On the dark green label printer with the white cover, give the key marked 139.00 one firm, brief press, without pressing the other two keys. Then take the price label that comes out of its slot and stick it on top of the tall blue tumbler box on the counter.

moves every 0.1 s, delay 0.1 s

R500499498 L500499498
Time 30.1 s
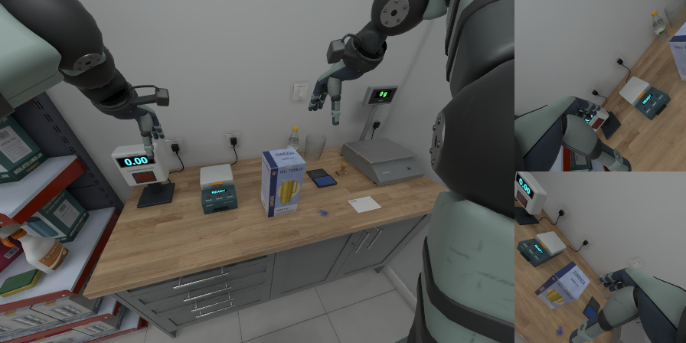C537 R538534351500600500477500597081t513490603i518589604m503590605r489590602e538510269 L439549342499600500524500403080t513510603i518411604m503411605r489410602e429516254

Rt506503501i500503499m500501500
Rt531522501i501508497m500508499r500503499
Rt548548489i503521488m500521494r499511496 L500500499
R500500499t542569472i504526481m500528489r497523487
Rt509574461i504522481m500525486r496526483
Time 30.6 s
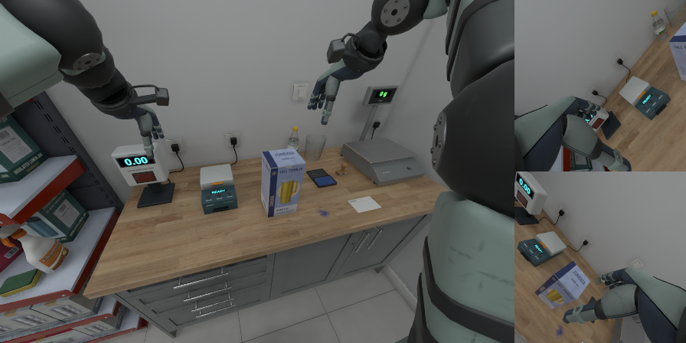C537 R538534351500600500477500597071t553520600i520603597m503605602r489597600e538510269 L439549342499600500524500403080t513510603i518411604m503411605r489410602e429516254

Rt488553469i502512488m500518487
Ri501504496m501508493
Rt490508496i499500500m500501499r500503497
Rt495495505i494480515m500477514r500492507
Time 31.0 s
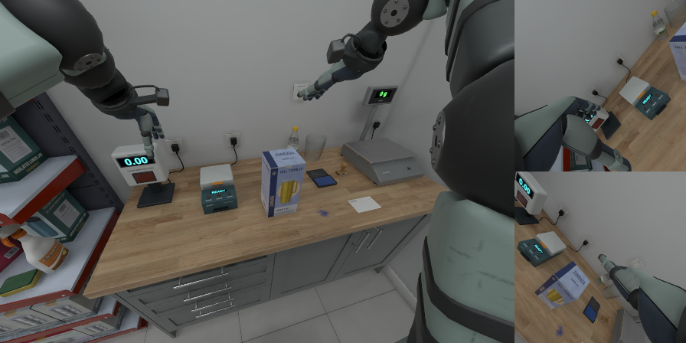C537 R538534352500600500477500597025t552584564i522617586m504626588r485620584e538510269 L439549342499600500524500403080t513510603i518411604m503411605r489410602e430516254

Rt493482510i492451522m500438513r502454518
Rt485470509i494434516m501418483r505422498
Rt475464500i498448505m502438460r506428464
Rt477469496m501473462r504461458
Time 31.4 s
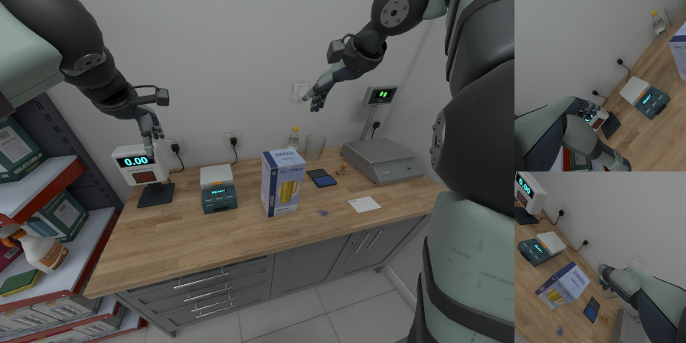C537 R538534352500600500477500597000t539563574i513562608m504549591r489555595e538510269 L439549342499600500524500403080t513510603i518411604m503411605r489410602e429516254

Rt484480494i500491498m501495482
Rt493492497i500496499r500499493
Rt496498497i500496499r500500495
Rt498499499i500497499
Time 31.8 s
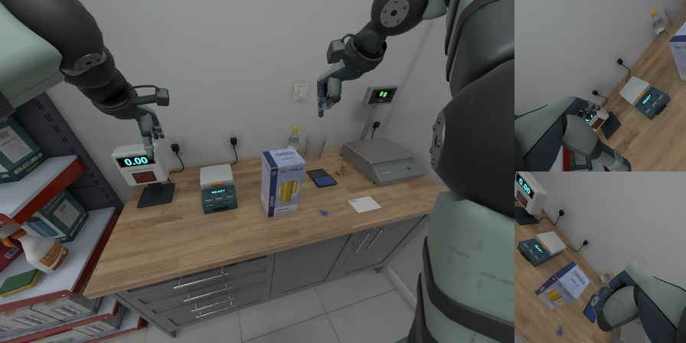C537 R538534352500600500477500597000t520538569i514543606m505537563r492533559e538510269 L439549342499600500524500403080t513510603i518411604m503411605r489410602e429516254

Re504498495
Re507496490
Re507496490
R497501503502499500500
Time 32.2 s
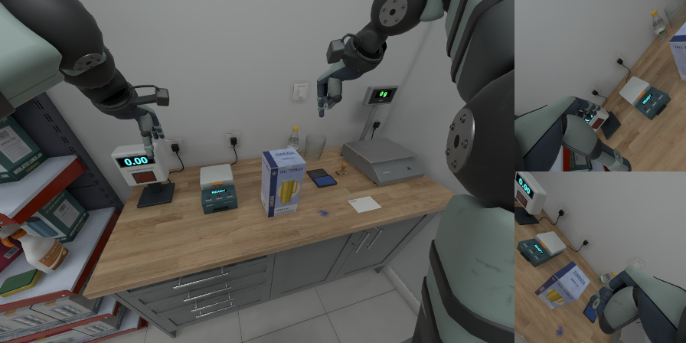C537 R538534351500600500477500597000t518538568i514541605m505537563r492534556e539509266 L439549342499600500524500403080t513510603i518411604m503411605r489410602e430516254

R493504513506497501500
R486508525509494502500
R481512535512492502500
R478514540514491502500
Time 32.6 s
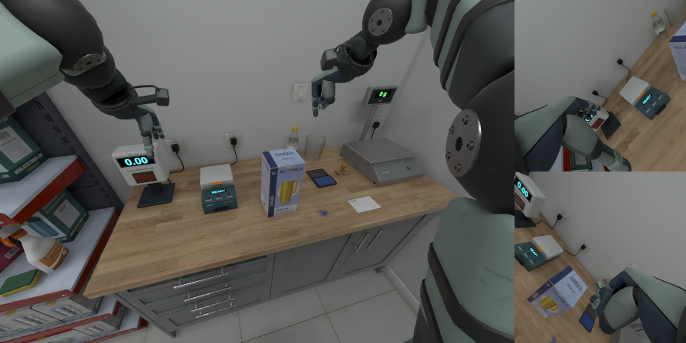C537 R534537360498600509471491595000t518538568i514541605m505537563r492533556e536510270 L439549342499600500524500403080t513510603i518411604m503411605r489410602e429516254

R476515541515491502500
R474516539514491502500
R471517538514491502500
R469518536513492502500
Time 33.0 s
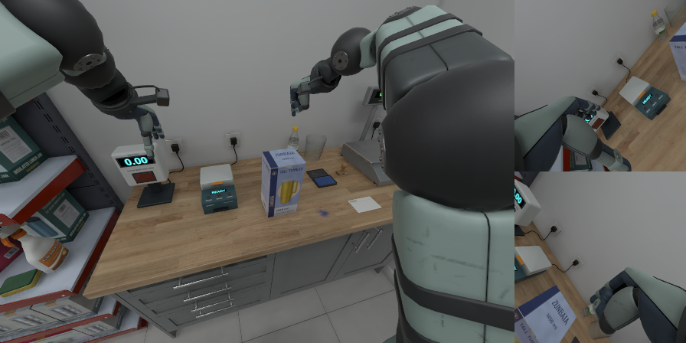C537 R524544378493596528459471587000t518538568i514541605m505537563r492533556e532515279 L439549342499600500524500403080t513510603i518411604m503411605r489410602e430516254

R467519535512494501500
R464521532511495501500
R462522528510496501500
R460524523507497501500
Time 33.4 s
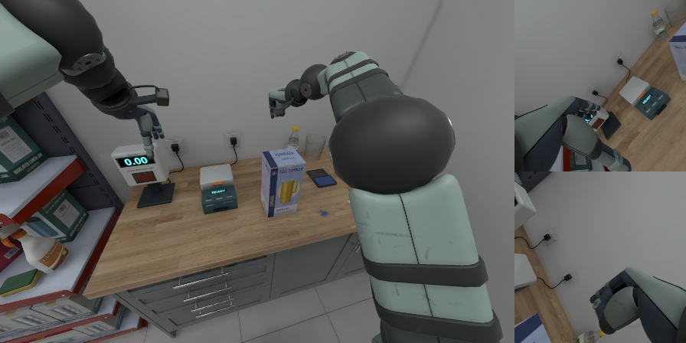C537 R509552393488590543452457577000t518538568i514541605m505537563r492533556e526523287 L439549342499600500524500403080t513510603i518411604m503411605r489410602e429516254

R458526518505498502500e488519516
R457527513503500502500e491515512
R457528507501502502500e491514509
R457530500498503503500e490513507
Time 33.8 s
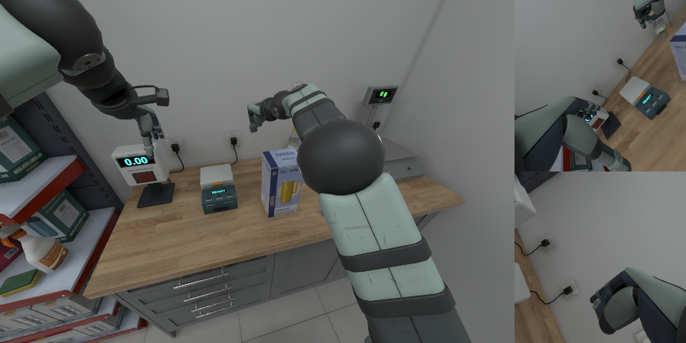C537 R491564401486587548452452573000t518538568i514541605m505537563r492533556e521530292 L439550342499600500524500403080t513510603i518411604m503411605r489410602e429516253

R458532494496505503500e489513505
R461534489495506502500e488512504
R464537486495507502500e488512504
R468537483495507502500e489512504
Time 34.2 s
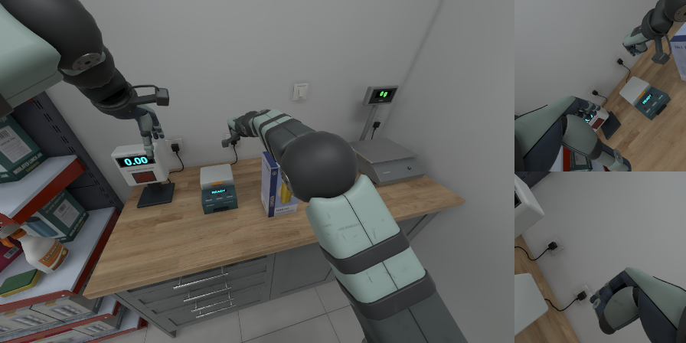C537 R474578399486589543459455579000t518538568i514541605m505537563r492533556e517534293 L439549342499600500524500403080t513510603i518411604m503411605r489410602e430515253

R472540481494508502500e489515505
R476542481495508502500e491517507
R480545482496508501500e491520510
R485547483498507501500e492523512
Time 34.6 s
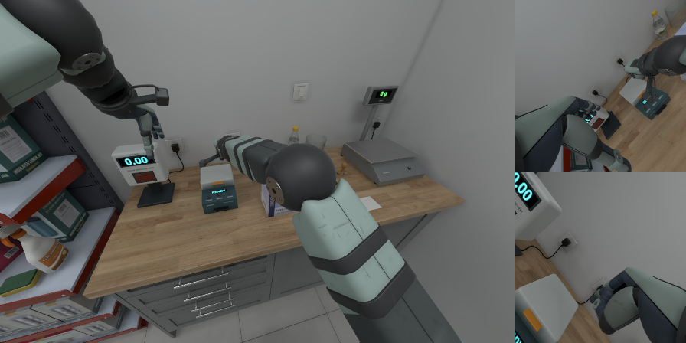C537 R462596391488592538470460587000t518538568i514541605m505537563r492533556e513540295 L439549342499600500524500403080t513510603i518411604m503411605r489410602e430516254

R489550485500506501500e494527514
R495550488501505501500e498531518
R499548492503504501500e502533519
R502541495504502501500e504531517
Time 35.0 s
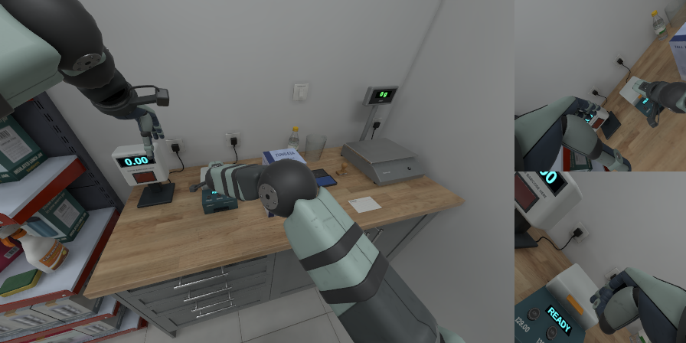C537 R458617386490592539477460589000t518538568i514541605m505537563r492533556e512551302 L439550342499600500524500403080t513510603i518411604m503411605r489410602e430516254

R503531497504501501500e504526513
R503519498e504518509
R502507498
hold
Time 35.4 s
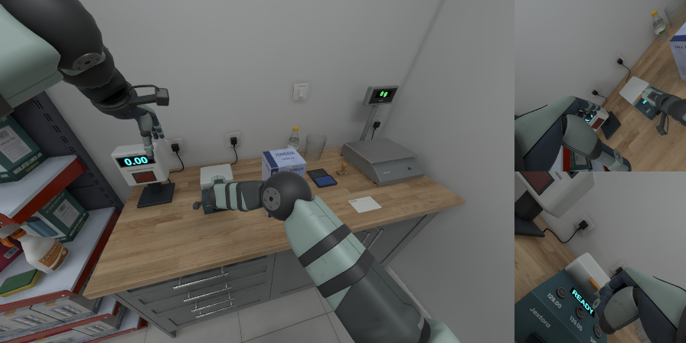C537 R458629385490590542479456587000t518538568i514541605m505537563r492533556e513558305 L439549342499600500524500403080t513510603i518411604m503411605r489410602e430516253

hold
hold
hold
hold
R502499498
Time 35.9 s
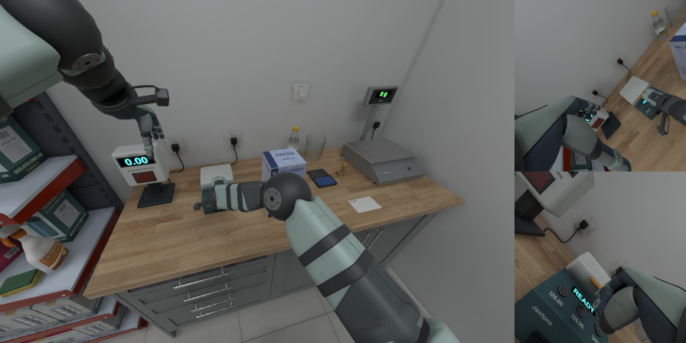C537 R458629385490590543479456587000t518538568i514541605m505537563r492533556e514558306 L439550342499600500524500403080t513510603i518411604m503411605r489410602e430516253

R502498498
hold
hold
hold
R501501499
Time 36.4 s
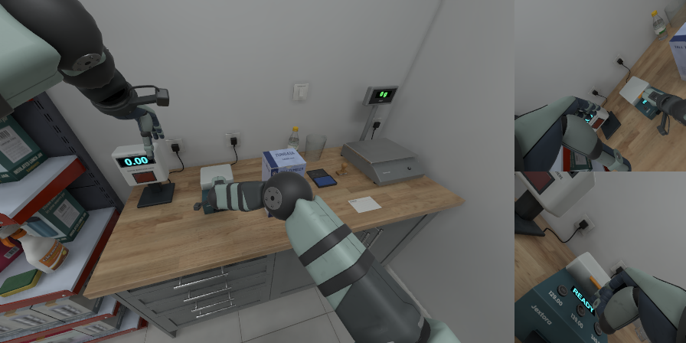C537 R458629385490590542479456587000t518538568i514541605m505537563r492533556e514557306 L439550342499600500524500403080t513510603i518411604m503411605r489410602e430516253

R502502498
R502503497501500501500
R502504497
R502505497500500500500
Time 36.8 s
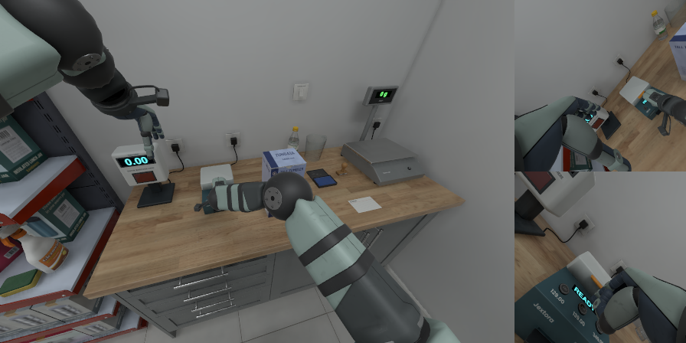C537 R459630384489590543479455587000t518538568i514541605m505537563r492533556e514558306 L439550342499600500524500403080t513510603i518411604m503411605r489410602e430516253

R502504498
R502504498
R501504498
R501504498
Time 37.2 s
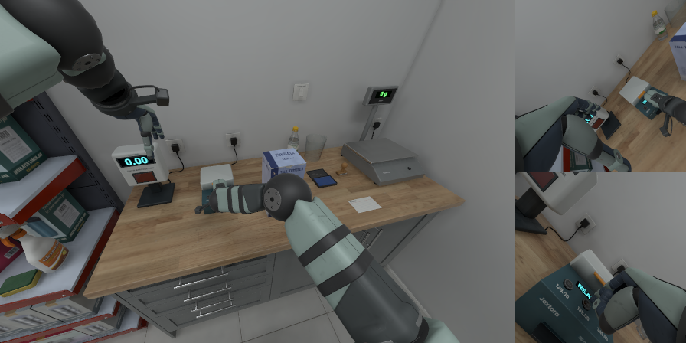C537 R459633384490590543479456587000t518538568i514541605m505537563r492533556e514559306 L439550342499600500524500403080t513510603i518411604m503411605r489410602e430516253

R501504499
R501504499
R501505499
R502505499
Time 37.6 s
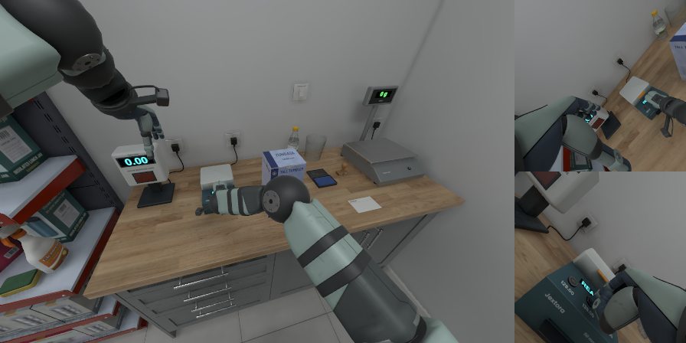C537 R459635384490590543479456587000t518538568i514541605m505537563r492533556e513560306 L439550342499600500524500403080t513510603i518411604m503411605r489410602e430516253

R502506499i500499500
R502508499
R501499499
R501499500
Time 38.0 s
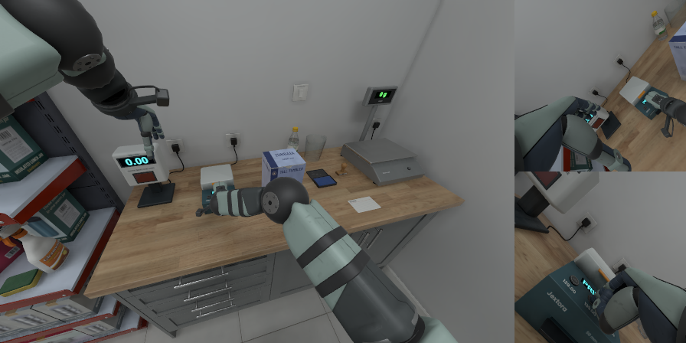C537 R459635384489589543479455587000t518538568i514542605m505537563r492533556e513561307 L439549342499600500524501403080t513510603i518411604m503411605r489410602e430516254

hold
hold
hold
hold
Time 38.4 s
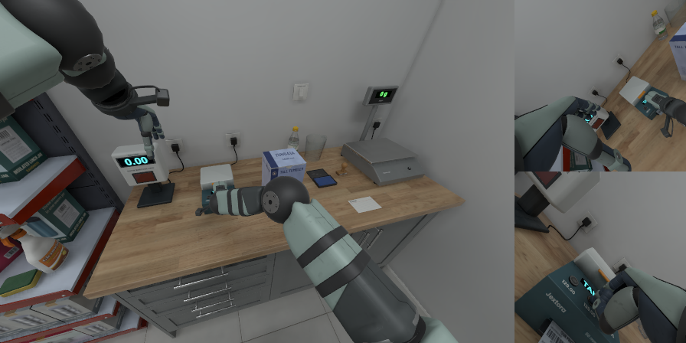C537 R459635384489590543479456587000t518537568i514540605m505537563r492533556e513561307 L439550342499600500524500403080t513510603i518411604m503411605r489410602e430516254

R502493499
R502486498
R503482492
R504482486
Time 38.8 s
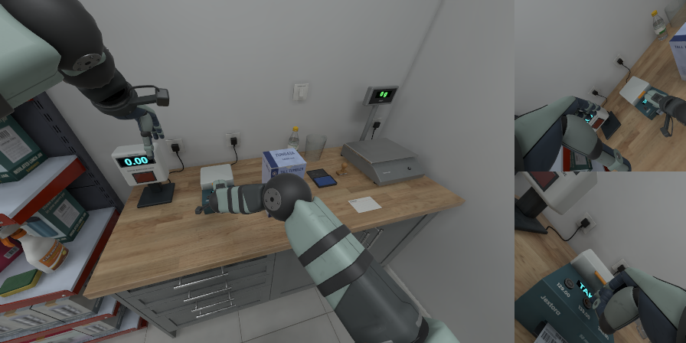C537 R459631383490590543479456587000t518537568i514540605m505537563r492533556e514557305 L439550342499600500524500403080t513510603i518411604m503411605r489410602e430516253

R504487482
R505492482
R504497488
R502499496
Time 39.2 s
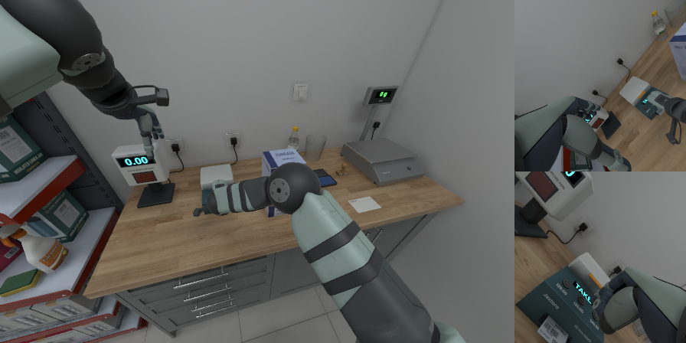C537 R461627377489590543479456587000t518537568i514540605m505537563r492533556e516551305 L439549342499600500524500403080t513510603i518411604m503411605r489410602e430516254

hold
hold
Ri500501500
Rt499500506i499507502
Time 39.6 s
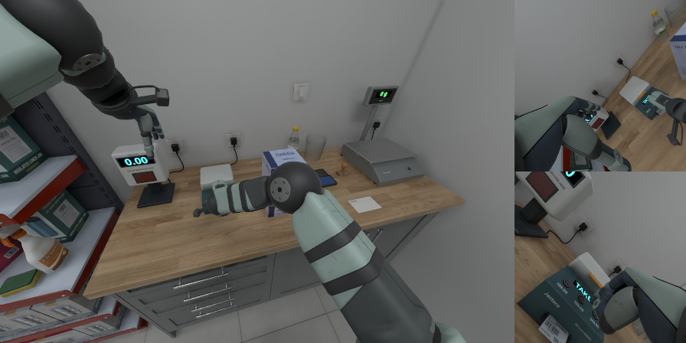C537 R461627377490590543479456587000t518537568i514540605m505537563r492533556e516551304 L439550342499600500524500403080t513510603i518411604m503411605r489410602e430516253

Rt498493523i498524504
Rt496473535i497535502
R501499499t496459528i499540497
Rt497460513i500528496
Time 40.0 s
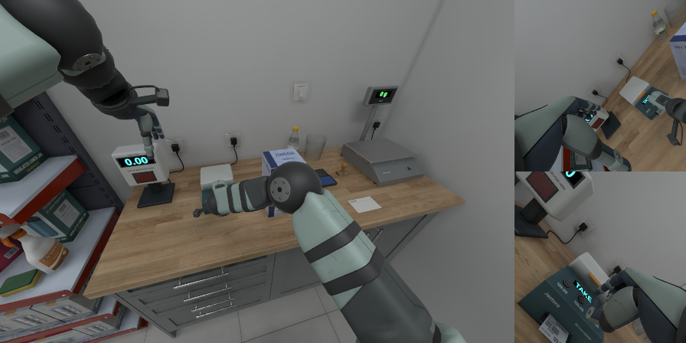C537 R461627377490590543479456587026t514515602i512572608m505537563r492533556e516551304 L439550342499600500524500403080t513510603i518411604m503411605r489410602e430516254

hold
Rt500488498
Rt500496499
hold
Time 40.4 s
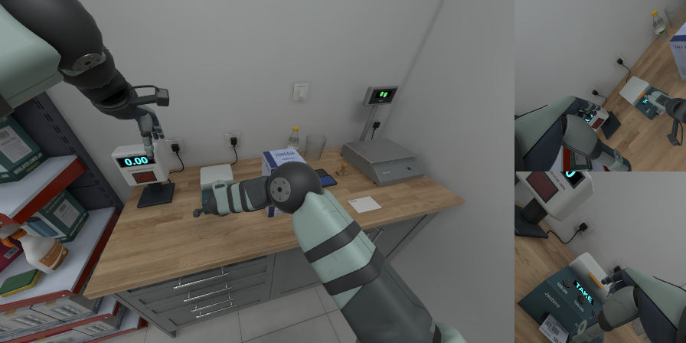C537 R461627377490590543479456587059t513491604i512588604m505537563r492533556e516551304 L439550342499600500524500403080t513510603i518411604m503411605r489410602e430516254

Rt499505501i500495501
R502499496501500500500t500509501i500492501
R503500491502500501500t500511501i500490501
R503501488504500501500t500511500i500490500
R504503486506500502500t500511500i500490500
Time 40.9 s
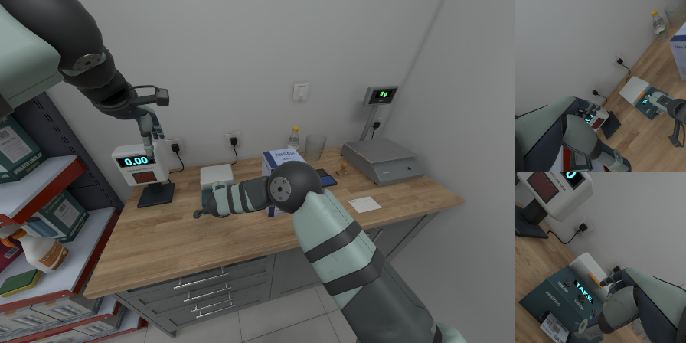C537 R461627375489589544479454587048t513498605i512580605m505537563r492533556e516550304 L439550342499600500524500403080t513510603i518411604m503411605r489410602e430516253

R504506486507500502500t500511500i500489500
R504508486508500502500t500511500i500489500e497512504
R504510487509500502500t500510500i500489500e499518508
R504512489510501503500t500509500i500489500e498523508
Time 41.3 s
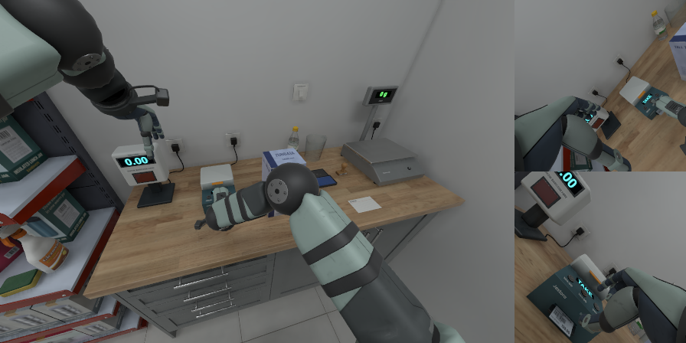C537 R462629370487584553480446581028t513511605i512567605m505537563r492533556e515552304 L439550342499600500524500403080t513510603i518411604m503411605r489410602e430516254

R503513491510501503500t500508500i500489500e497526507
R502514491510500502500t500509500i500495500e498530508
R503514493510500502500t500504500i500496500e499530507
R503514494510500503500t500504500e497530504
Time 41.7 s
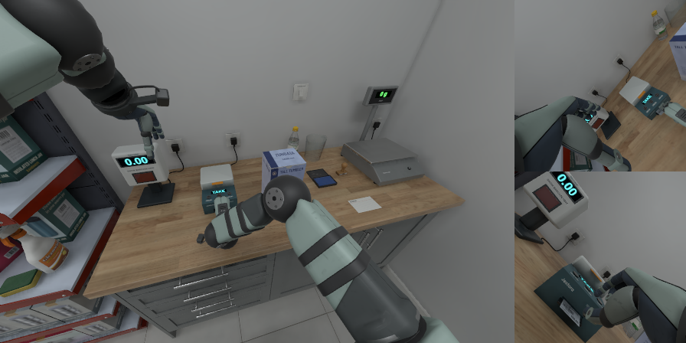C537 R463635366484574566482432572010t513523605i513555605m505537563r492533556e514565308 L439550342499600500524500403080t513510603i518411604m503411605r489410602e430516254

R502514495510500503500t500506498i501491498m500500499r500500499e495531502
R501515496510500502500t500501500i500499500r500501500e496532500
R501514498509500502500t499500500e498529500
R501512500508500502500t500499501e498524499
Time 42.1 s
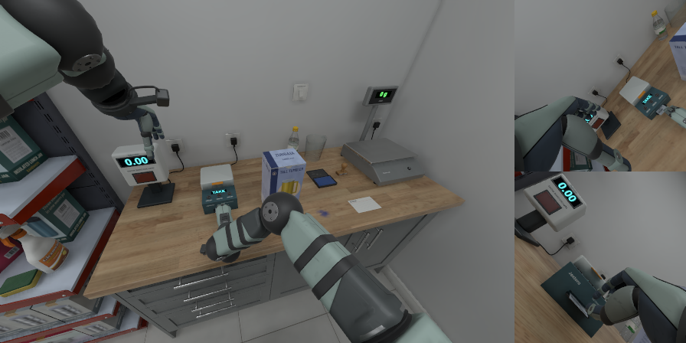C537 R463641365481563575485422561004t513527604i513550605m505537562r492534555e513578309 L439550342499600500524500403080t513510603i518411604m503411605r489410602e430516254

R500511503506501502500m500500501e495519498
R499509505505500501500r500499500
R499506505
R499503505
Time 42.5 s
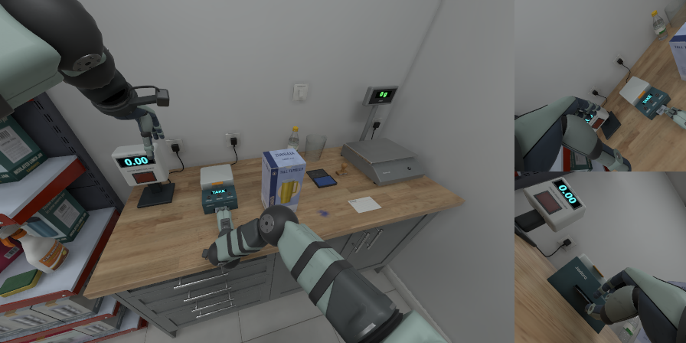C537 R463646367481557580486418555006t513526605i513552605m505537563r492534556e511584308 L439550342499600500524500403080t513510603i518411604m503411605r489410602e429516253

R500501503
hold
hold
hold
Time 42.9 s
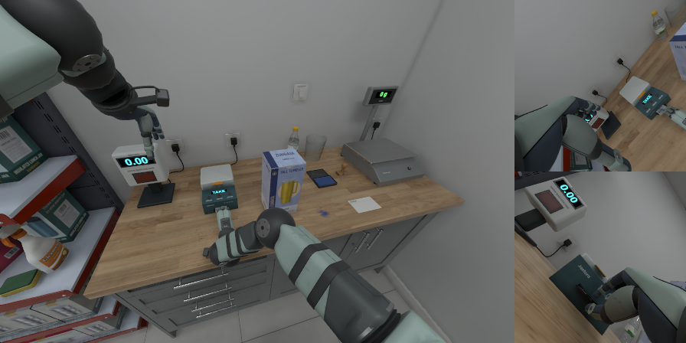C537 R462647369480556580486417554006t513526605i513552605m505537563r492533555e510584307 L439550342499600500524500403080t513510603i518411604m503411605r489410602e430516254

hold
R501499500e502500501
R500499502e501500500
R499500503500500501500e499501499
R498500503e498501498
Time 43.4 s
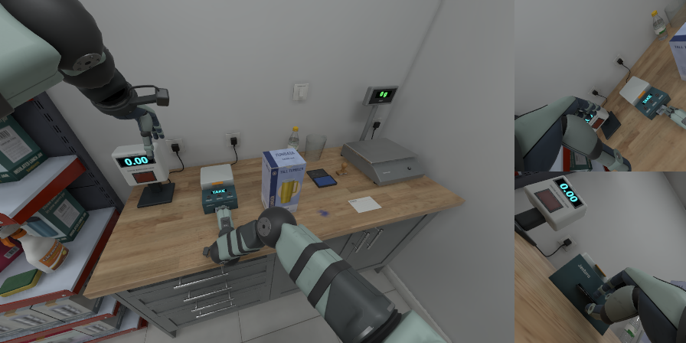C537 R462647370480556580487417554006t513526605i513552605m505537563r492533555e511584307 L439549342499600500524500403080t513510603i518411604m503411605r489410602e430516254

R498499504e498500499
R499499504e499500499
R500499503e499500500
R501499502
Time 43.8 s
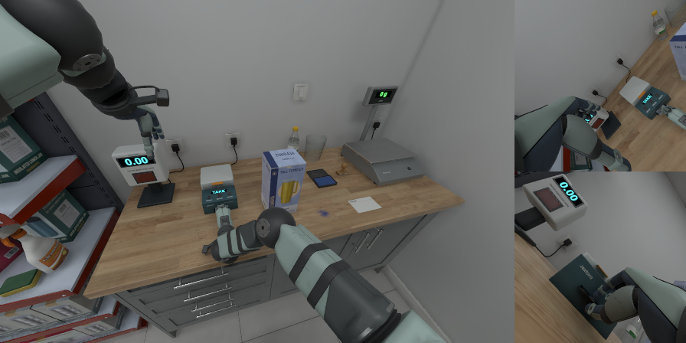C537 R461647371480556580487417554006t513526605i513552605m505537563r492533555e511584307 L439550342499600500524500403080t513510603i518411604m503411605r489410602e430516254

R500499502
R500498502
Re504500502
R501499498e500501499
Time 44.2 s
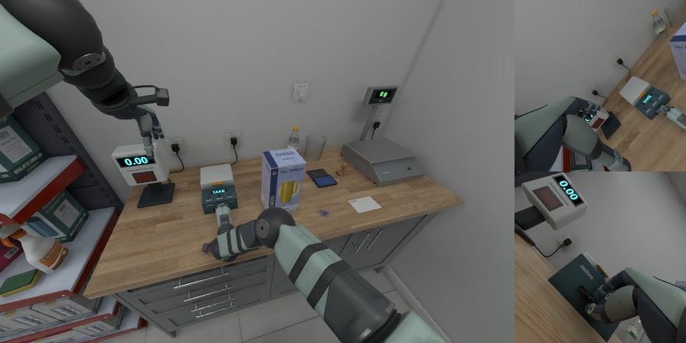C537 R461647373480556580487417554005t513526605i513551605m505537563r492533555e511584308 L439549342499600500524500403080t513510603i518411604m503411605r489410602e430516254

Ri500502500
hold
hold
hold
hold
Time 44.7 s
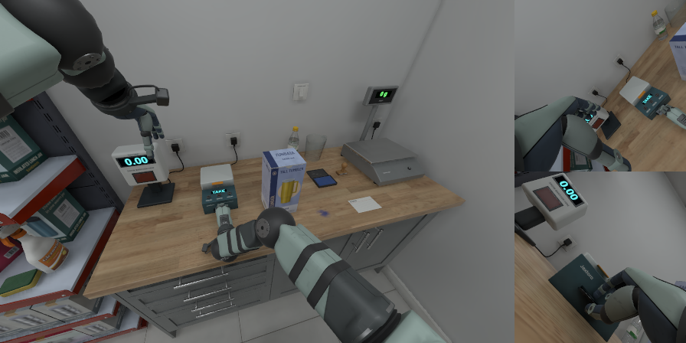C537 R461647372480556580487417554006t513526605i513553605m505537563r492533555e510584307 L439549342499600500524500403080t513510603i518411604m503411605r489410602e430516254

R502500499t500504499i500498500
R502501498t500506499i500496500
R501500498t500506500i500496500
R501498498i501495500
R501496499t500504500i501495500
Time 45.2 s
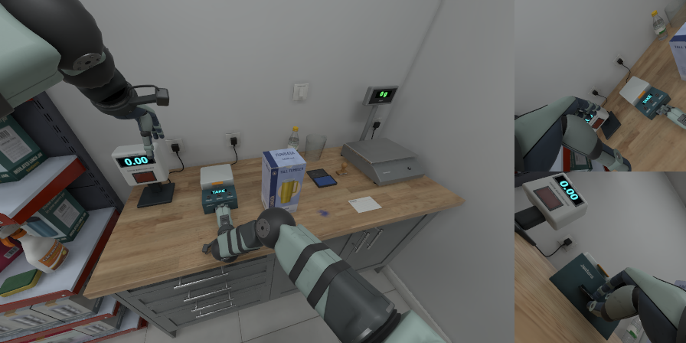C537 R461647372480556580487417555000t513531605i513549605m505537563r492533555e510584307 L439549342499600500524500403080t513510603i518411604m503411605r489410602e430516254

R501495499t500499500i501495500
R501495499i500495500
R501495499t500505499i500498499m500500499
R501496499t500508498i500497498m500500497r500500498
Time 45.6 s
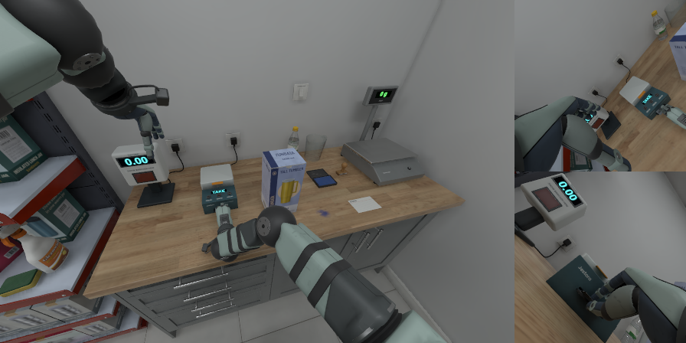C537 R461645372480556580487417554000t513531605i514544605m505537563r492533555e511583308 L439549342499600500524500403080t513510603i518411604m503411605r489410602e430516254

R501496499
R501495498i501497499m500500497r500500497
R502495496m500500497
R503494493r500501498
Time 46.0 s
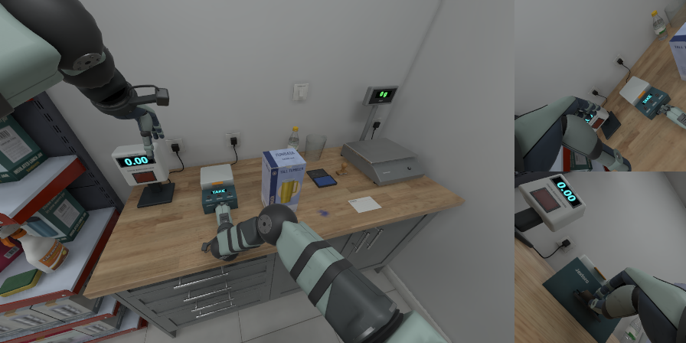C537 R461644371480556580487417554000t512535604i514544605m505537559r492533553e512582308 L439549342499600500524500403080t513510603i518411604m503411605r489410602e430516254

R503492492t501503499
R502493494
hold
hold
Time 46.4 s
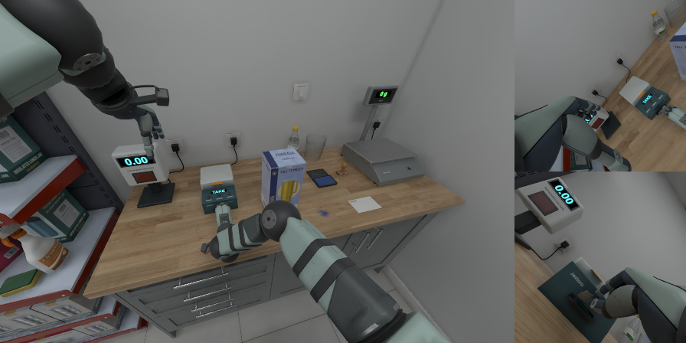C537 R461641370480556580487417554000t513534604i515544605m505537558r492534551e513580309 L439549342499600500524500403080t513510603i518411604m503411605r489410602e430516254

R501500499
hold
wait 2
R502499498
hold
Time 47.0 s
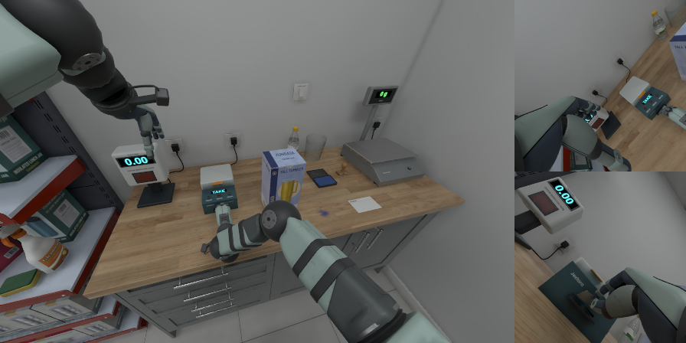C537 R462642369480556580487417554000t513534604i515544605m505537558r492534551e513581309 L439549342499600500524500403080t513510603i518411604m503411605r489410602e430516254

hold
hold
R501488498
R503476496
R506463496
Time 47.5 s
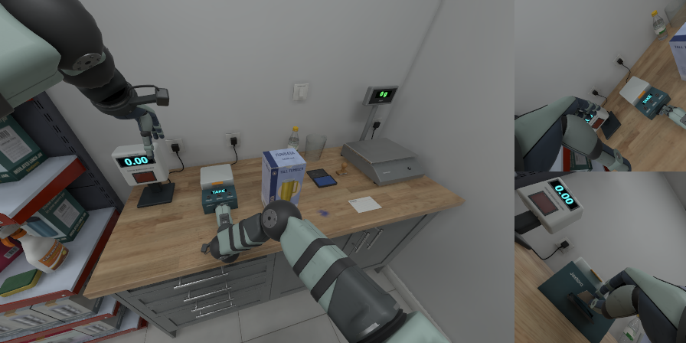C537 R462639369480556580487417554000t513534604i515544605m505537558r492534551e515577310 L439549342499600500524500403080t513510603i518411604m503411605r489410602e430516253

R508454496499500500500
R511449498
R514450499e526466504
R517451501499500499500
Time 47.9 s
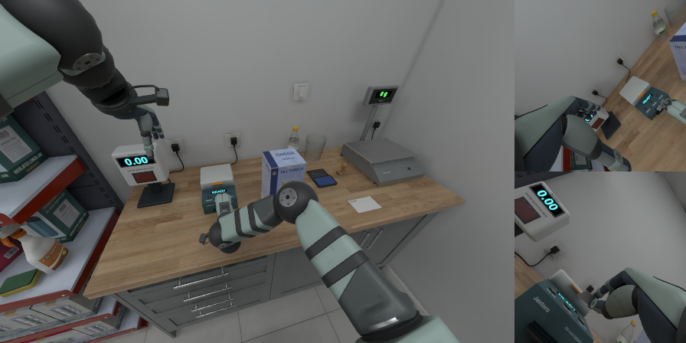C537 R465620368480557580487418555000t513534604i515544605m505537558r492534551e525564313 L439549342499600500524500403080t513510603i518411604m503411605r489410602e430516254

R520451502
R523452503499500500500
R525454504498500500500
R528456506
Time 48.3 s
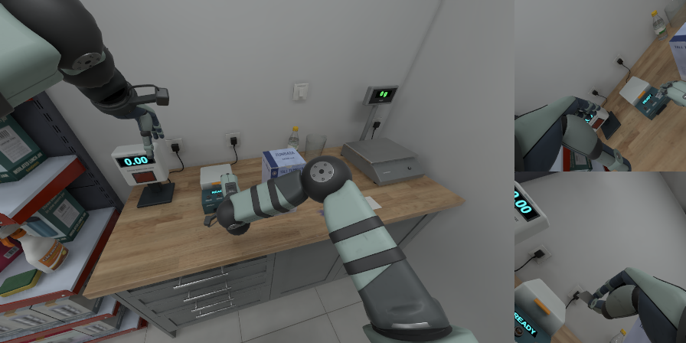C537 R474599370480558579486419557000t513534604i515544605m505537558r492534551e537545309 L439549342499600500524500403080t513510603i518411604m503411605r489410602e430516253

R531458507498500499500
R535462509e539466479
R538466510
R542472512498500500500
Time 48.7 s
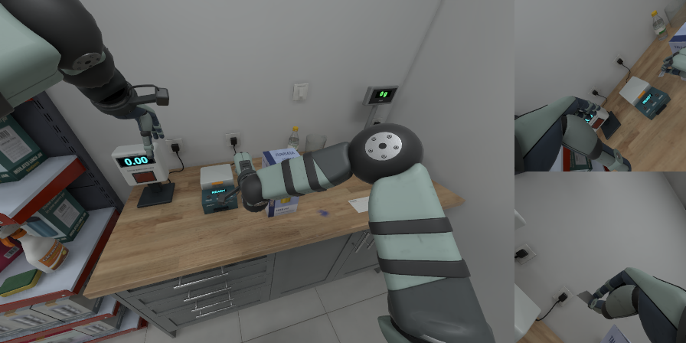C537 R485584374481560577485420559000t513534604i515544605m505537558r492534551e548533303 L439549342499600500524500403080t513510603i518411604m503411605r489410602e430516254

R544478512
R547485513498500499500t502503499
R548493513e540501488
R547502513499500500500
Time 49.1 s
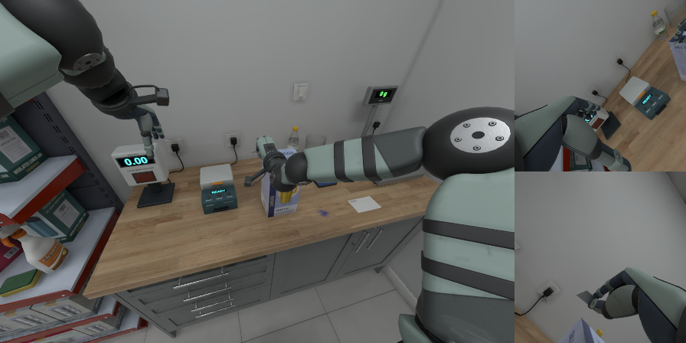C537 R504575379482563576485422561000t513534604i515544605m505537558r492534551e566525293 L439549342499600500524500403080t513510603i518411604m503411605r489410602e429516254

R544510511
R535512509
R523511505
R511506502
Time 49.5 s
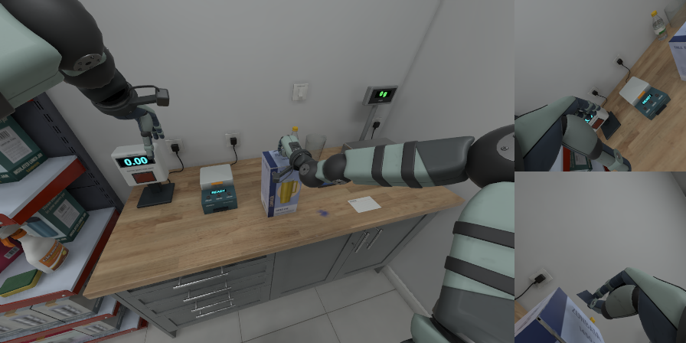C537 R523579385482564575485423562000t513534604i515544605m505537558r492534551e580530291 L439550342499600500524500403080t513510603i518411604m503411605r489410602e429516254

hold
R499499498
hold
hold
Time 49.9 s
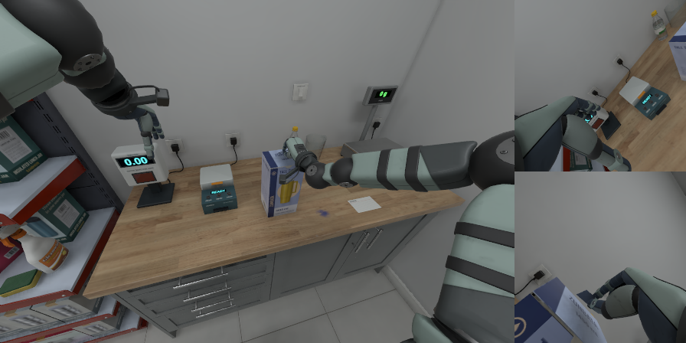C537 R525581385482564575485423562000t513534604i515544605m505537558r492534551e581530291 L439550342499600500524500403080t513510603i518411604m503411605r489410602e429516254

hold
R498499499
hold
hold
hold
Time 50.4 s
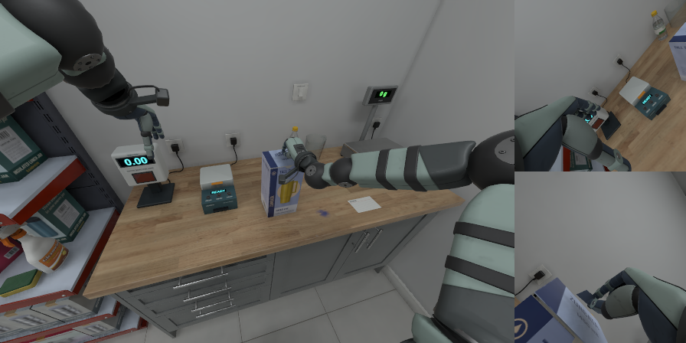C537 R525581385482564575485423562000t513534604i515544605m505537558r492534551e581530291 L439550342499600500524500403080t513510603i518411604m503411605r489410602e429516254

R499500498
R499503498
R499505499
R500505499
R500504499
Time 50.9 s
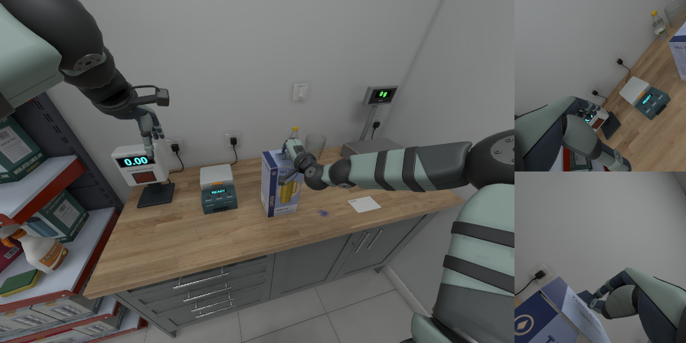C537 R525582385482564575485423562000t513534604i515544605m505537558r492534551e580531292 L439549342499600500524500403080t513510603i518411604m503411605r489410602e429516254

R500505498
R500505498
R499505498
R499505499
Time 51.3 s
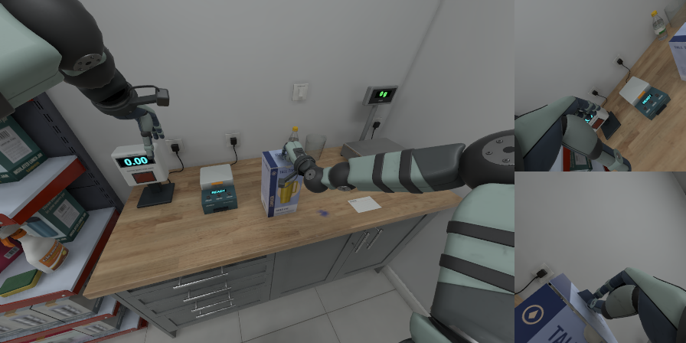C537 R525584385482563575485423562000t514534604i515544605m505537558r492534551e580532293 L439550342499600500524500403080t513510603i518411604m503411605r489410602e429516254

R500498499
hold
hold
hold
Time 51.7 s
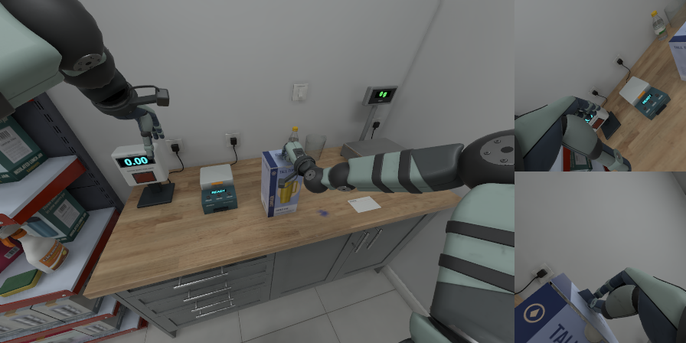C537 R525584385482564575485423562000t514535604i515544605m505537558r492534551e580531293 L439550342499600500524500403080t513510603i518411604m503411605r489410602e429516254

R499499498
hold
Rt500502500i500497499
Rt500501500i500499500
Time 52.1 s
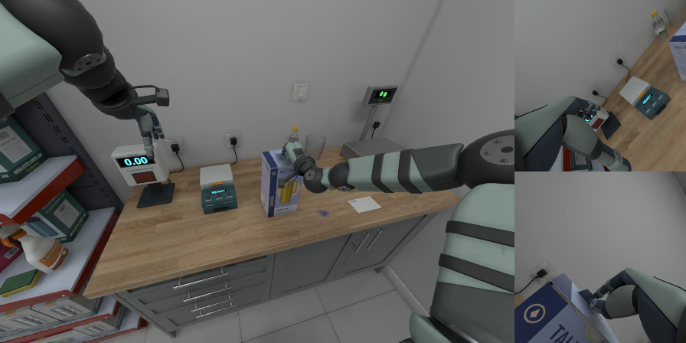C537 R525584385482564575485423562000t514534604i515544605m505537558r492534551e580531293 L439549342499600500524500403080t513510603i518411604m503411605r489410602e429516254

Rt500499500i500501500
hold
R500499499t500498500i500501500
Rt500498500i500501500
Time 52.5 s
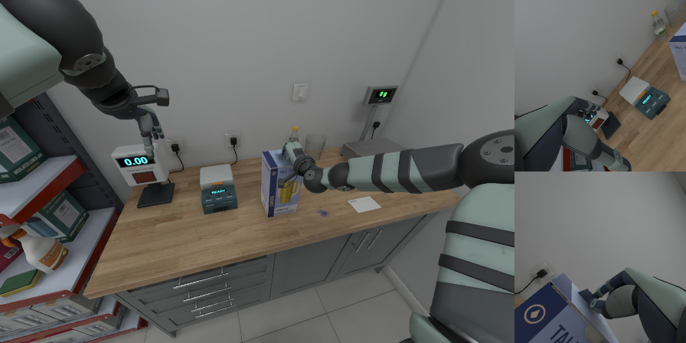C537 R525584385482564575485423562000t514534604i514546605m505537558r492534551e580531293 L439549342499600500524500403080t513510603i518411604m503411605r489410602e429516254

Rt500497500i500502500
Ri500501500
Rt500497500
hold
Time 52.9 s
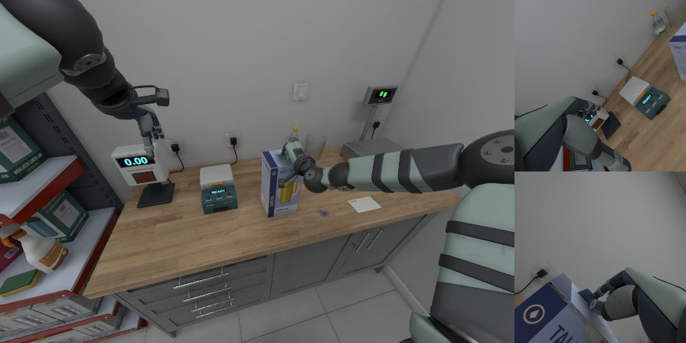C537 R525584385482564575485423562000t514533604i514547605m505537558r492534551e580531293 L439550342499600500524500403080t513510603i518411604m503411605r489410602e429516254

Rt500497501
Rt500497501
R500498497t500495501i500502500
R500497495t500494501
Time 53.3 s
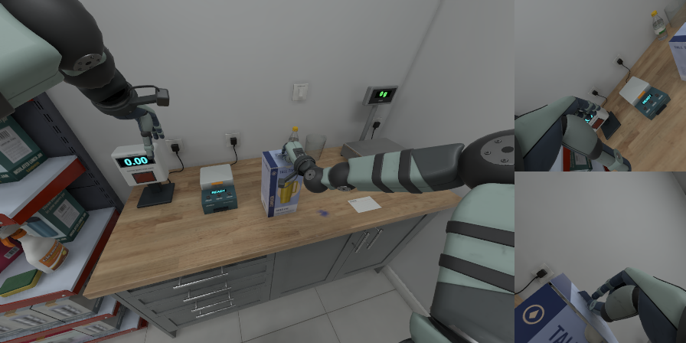C537 R525584385482563575485423562000t514532604i514547605m505537558r492534551e580531293 L439550342499600500524500403080t513510603i518411604m503411605r489410602e429516254

R501497492498500499500t500494501
R501496491494500498500
R501494491490500497500
R500493493488500497500t500498501
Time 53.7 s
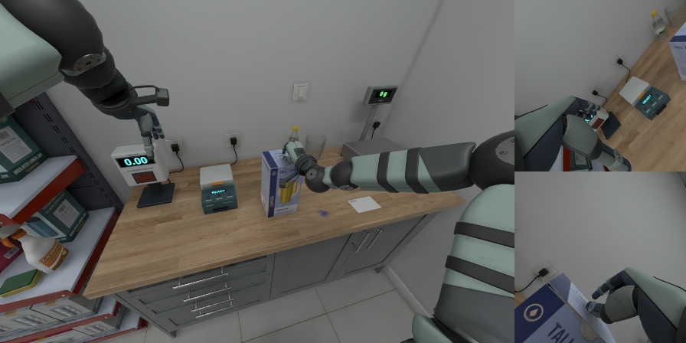C537 R525583382483568571484427566002t514528604i514549605m505537558r492534551e581528289 L439550342499600500524500403080t513510603i518411604m503411605r489410602e429516254

R500493496489500497500t500501500m500500501r500500501
R500495498492500498500t499502500i499501500m500500502r500500502
R499496499496500499500m500500504r500499503
R499498499498500499500i499501500m500499503
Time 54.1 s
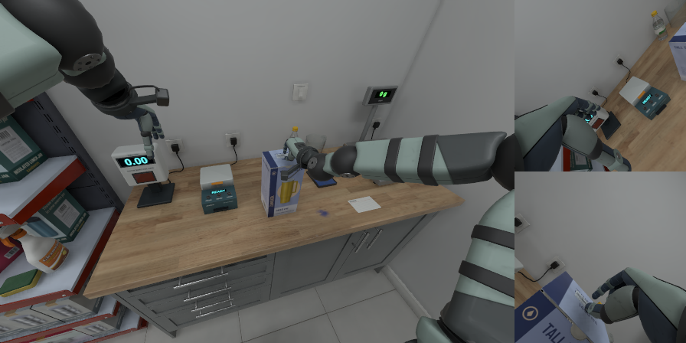C537 R526581381485577562482437575003t514527605i514549605m505537558r492534552e580525286 L439549342499600500524500403080t513510603i518411604m503411605r489410602e429516254

Rm500500502r500500502
Rm500500501
hold
R500499499
R499499501
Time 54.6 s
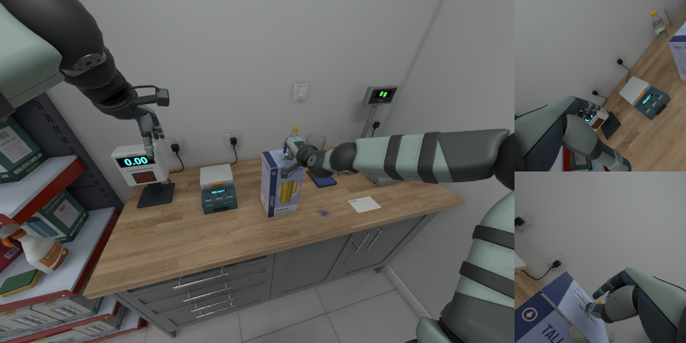C537 R526581381486579560481438576002t513528605i513550605m505536562r492534555e579525286 L439550342499600500524500403080t513510603i518411604m503411605r489410602e429516254

R498500504
R498500505
R498499504
R498498504
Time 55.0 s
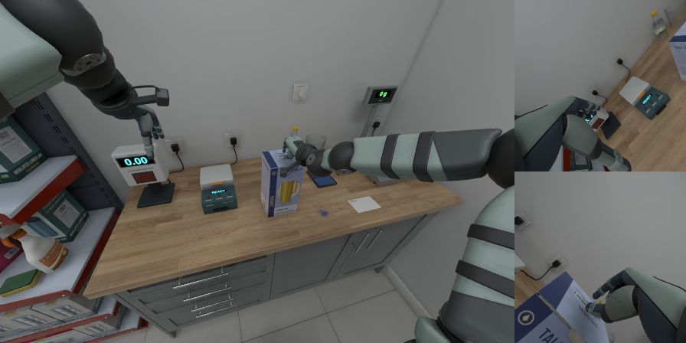C537 R525581383486579560481438576002t513528605i513550605m505536562r492534555e578525287 L439550342499600500524500403080t513510603i518411604m503411605r489410602e429516254

R498498503
R498499503
R498499504
R498499504
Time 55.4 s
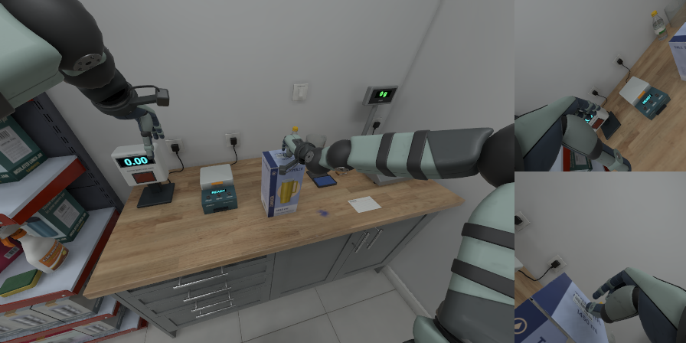C537 R525581385486579560481438576002t513528605i513550605m505536562r492534555e577525288 L439550342499600500524500403080t513510603i518411604m503411605r489410602e429516254

R498500504
R499501504
R499502503
R499503501
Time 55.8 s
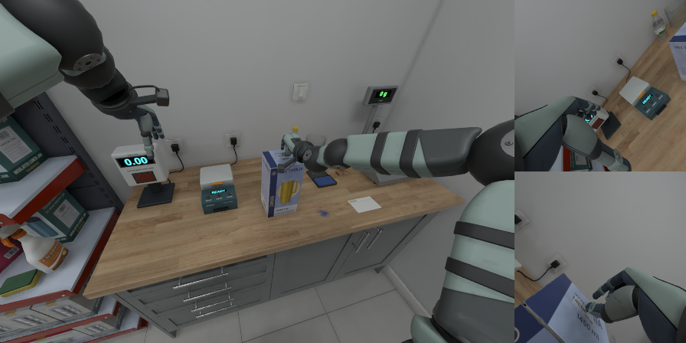C537 R524582388486579560481438576002t513528605i513550605m505536562r492534555e576526290 L439550342499600500524500403080t513510603i518411604m503411605r489410602e429516254

R499503500
R500503499
R500504499
R500504499
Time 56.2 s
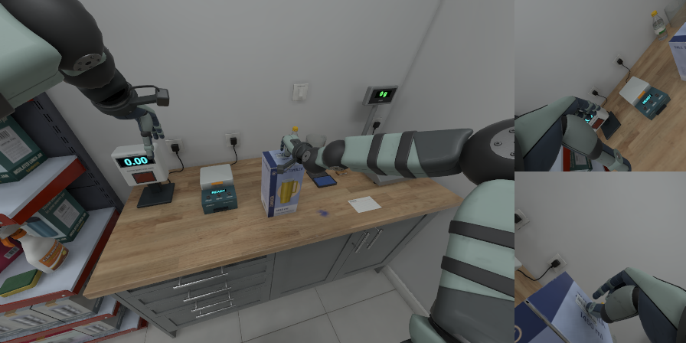C537 R524583388486578560481438576002t513529605i513550605m505536562r492534555e575527291 L439550342499600500524500403080t513510603i518411604m503411605r489410602e429516254

R500506499
R499499499t500497500
hold
Rt500495501
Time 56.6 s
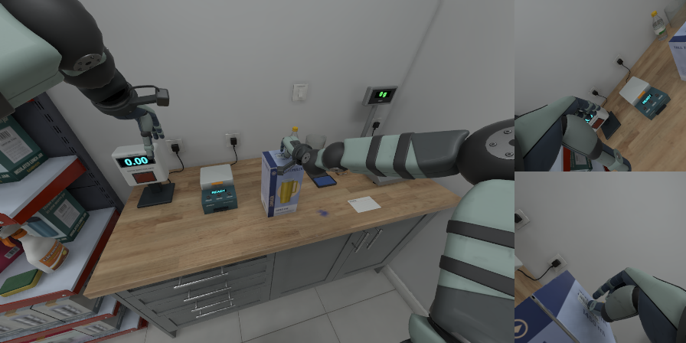C537 R524583388486579560481438576001t513530604i513550605m505536562r492534555e575527291 L439549342499600500524500403080t513510603i518411604m503411605r489410602e429516254

R500499499t500498501
hold
Rt500497501
R500500498
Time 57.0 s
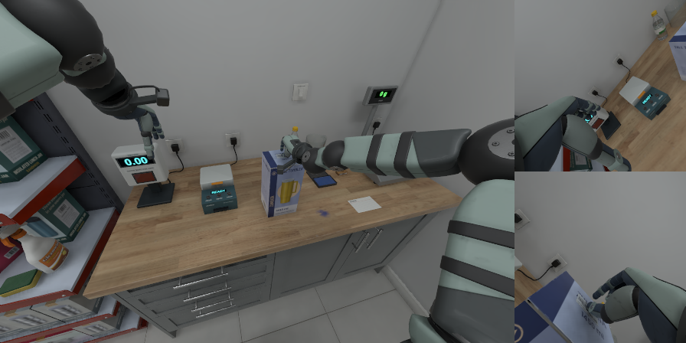C537 R524583388486579560481438576001t513529604i513550605m505536562r492534555e575527291 L439550342499600500524500403080t513510603i518411604m503411605r489410602e429516254

R500501498
Rt499497501
hold
R500501499t499496501
Rt499495501
hold
R500497498t499494501
R500488496
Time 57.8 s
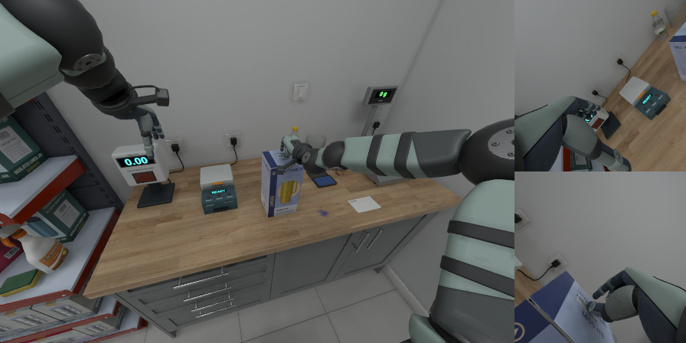C537 R524583388486579560481438576001t513530604i513550605m505536562r492534555e575527291 L439549342499600500524500403080t513510603i518411604m503411605r489410602e429516254

R501478491t499492500i500503500
R503469482t500494499i499506500
R506468472t501501499i500503500
R508472466t501499500i500504500
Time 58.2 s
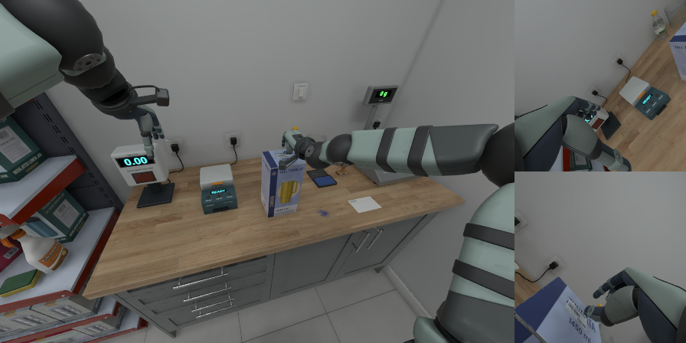C537 R525574383486579560481438576011t512522604i513554605m505537562r492534555e579522282 L439550342499600500524500403080t513510603i518411604m503411605r489410602e429516253

R508479466t501496500i500506500
R506488473t500492500i499509500
R504494482t500490500i500511500
Rt500489500i500511500
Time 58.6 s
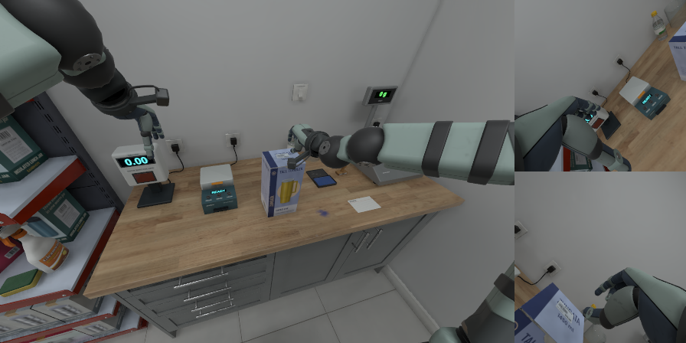C537 R528567372486578560482438576016t513519604i513560605m505537562r492534555e583519274 L439549342499600500524501403080t513510603i518411604m503411605r489410602e429516254

R499499497t500488500i500511500
Rt500488500i500511500
R499498498t500488500i500511500
Rt500489500i500511500
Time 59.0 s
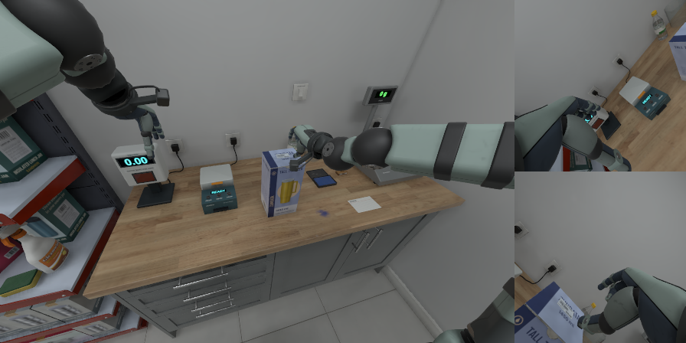C537 R528567370486579560482438576040t513503605i513576606m505537562r492534555e584519271 L439550342499600500524500403080t513510603i518411604m503411605r489410602e429516254

Rt500489499i500510499
Rt500492498i500507498
Rt500495499
Ri500502499
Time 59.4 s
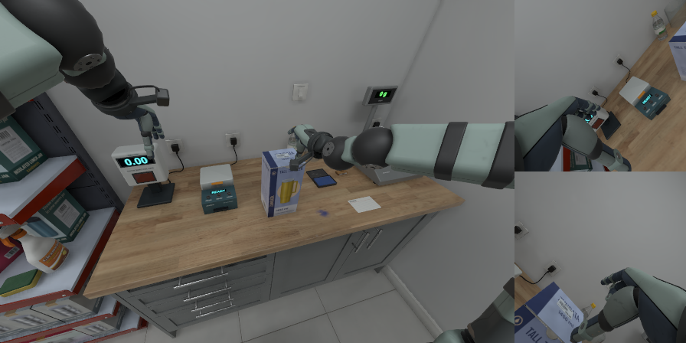C537 R529566370486579560482438576058t513491604i513586605m505537562r492534555e583519272 L439549342499600500524500403080t513510603i518411604m503411605r489410602e429516254

hold
hold
hold
hold
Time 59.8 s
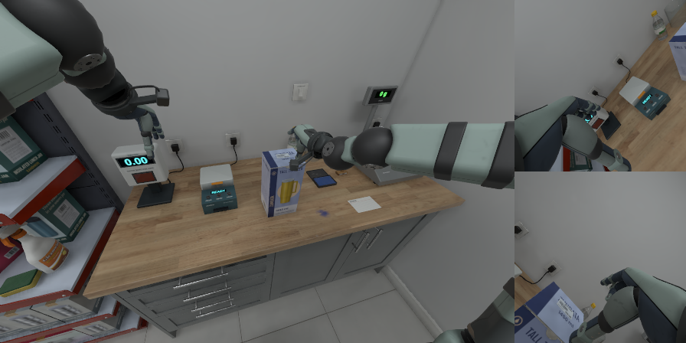C537 R529566370486579560482438576059t512489603i513585605m505537562r492534555e584519271 L439550342499600500524500403080t513510603i518411604m503411605r489410602e429516254

hold
hold
hold
hold
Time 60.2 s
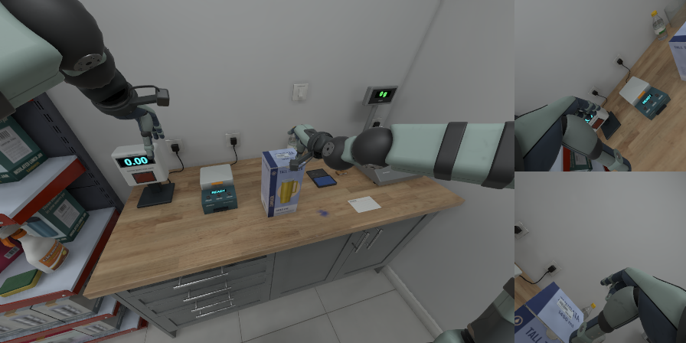C537 R528566370486579560482438576059t512489603i513585605m505537562r492534555e583519271 L439550342499600500524500403080t513510603i518411604m503411605r489410602e429516254

hold
hold
hold
hold
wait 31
done
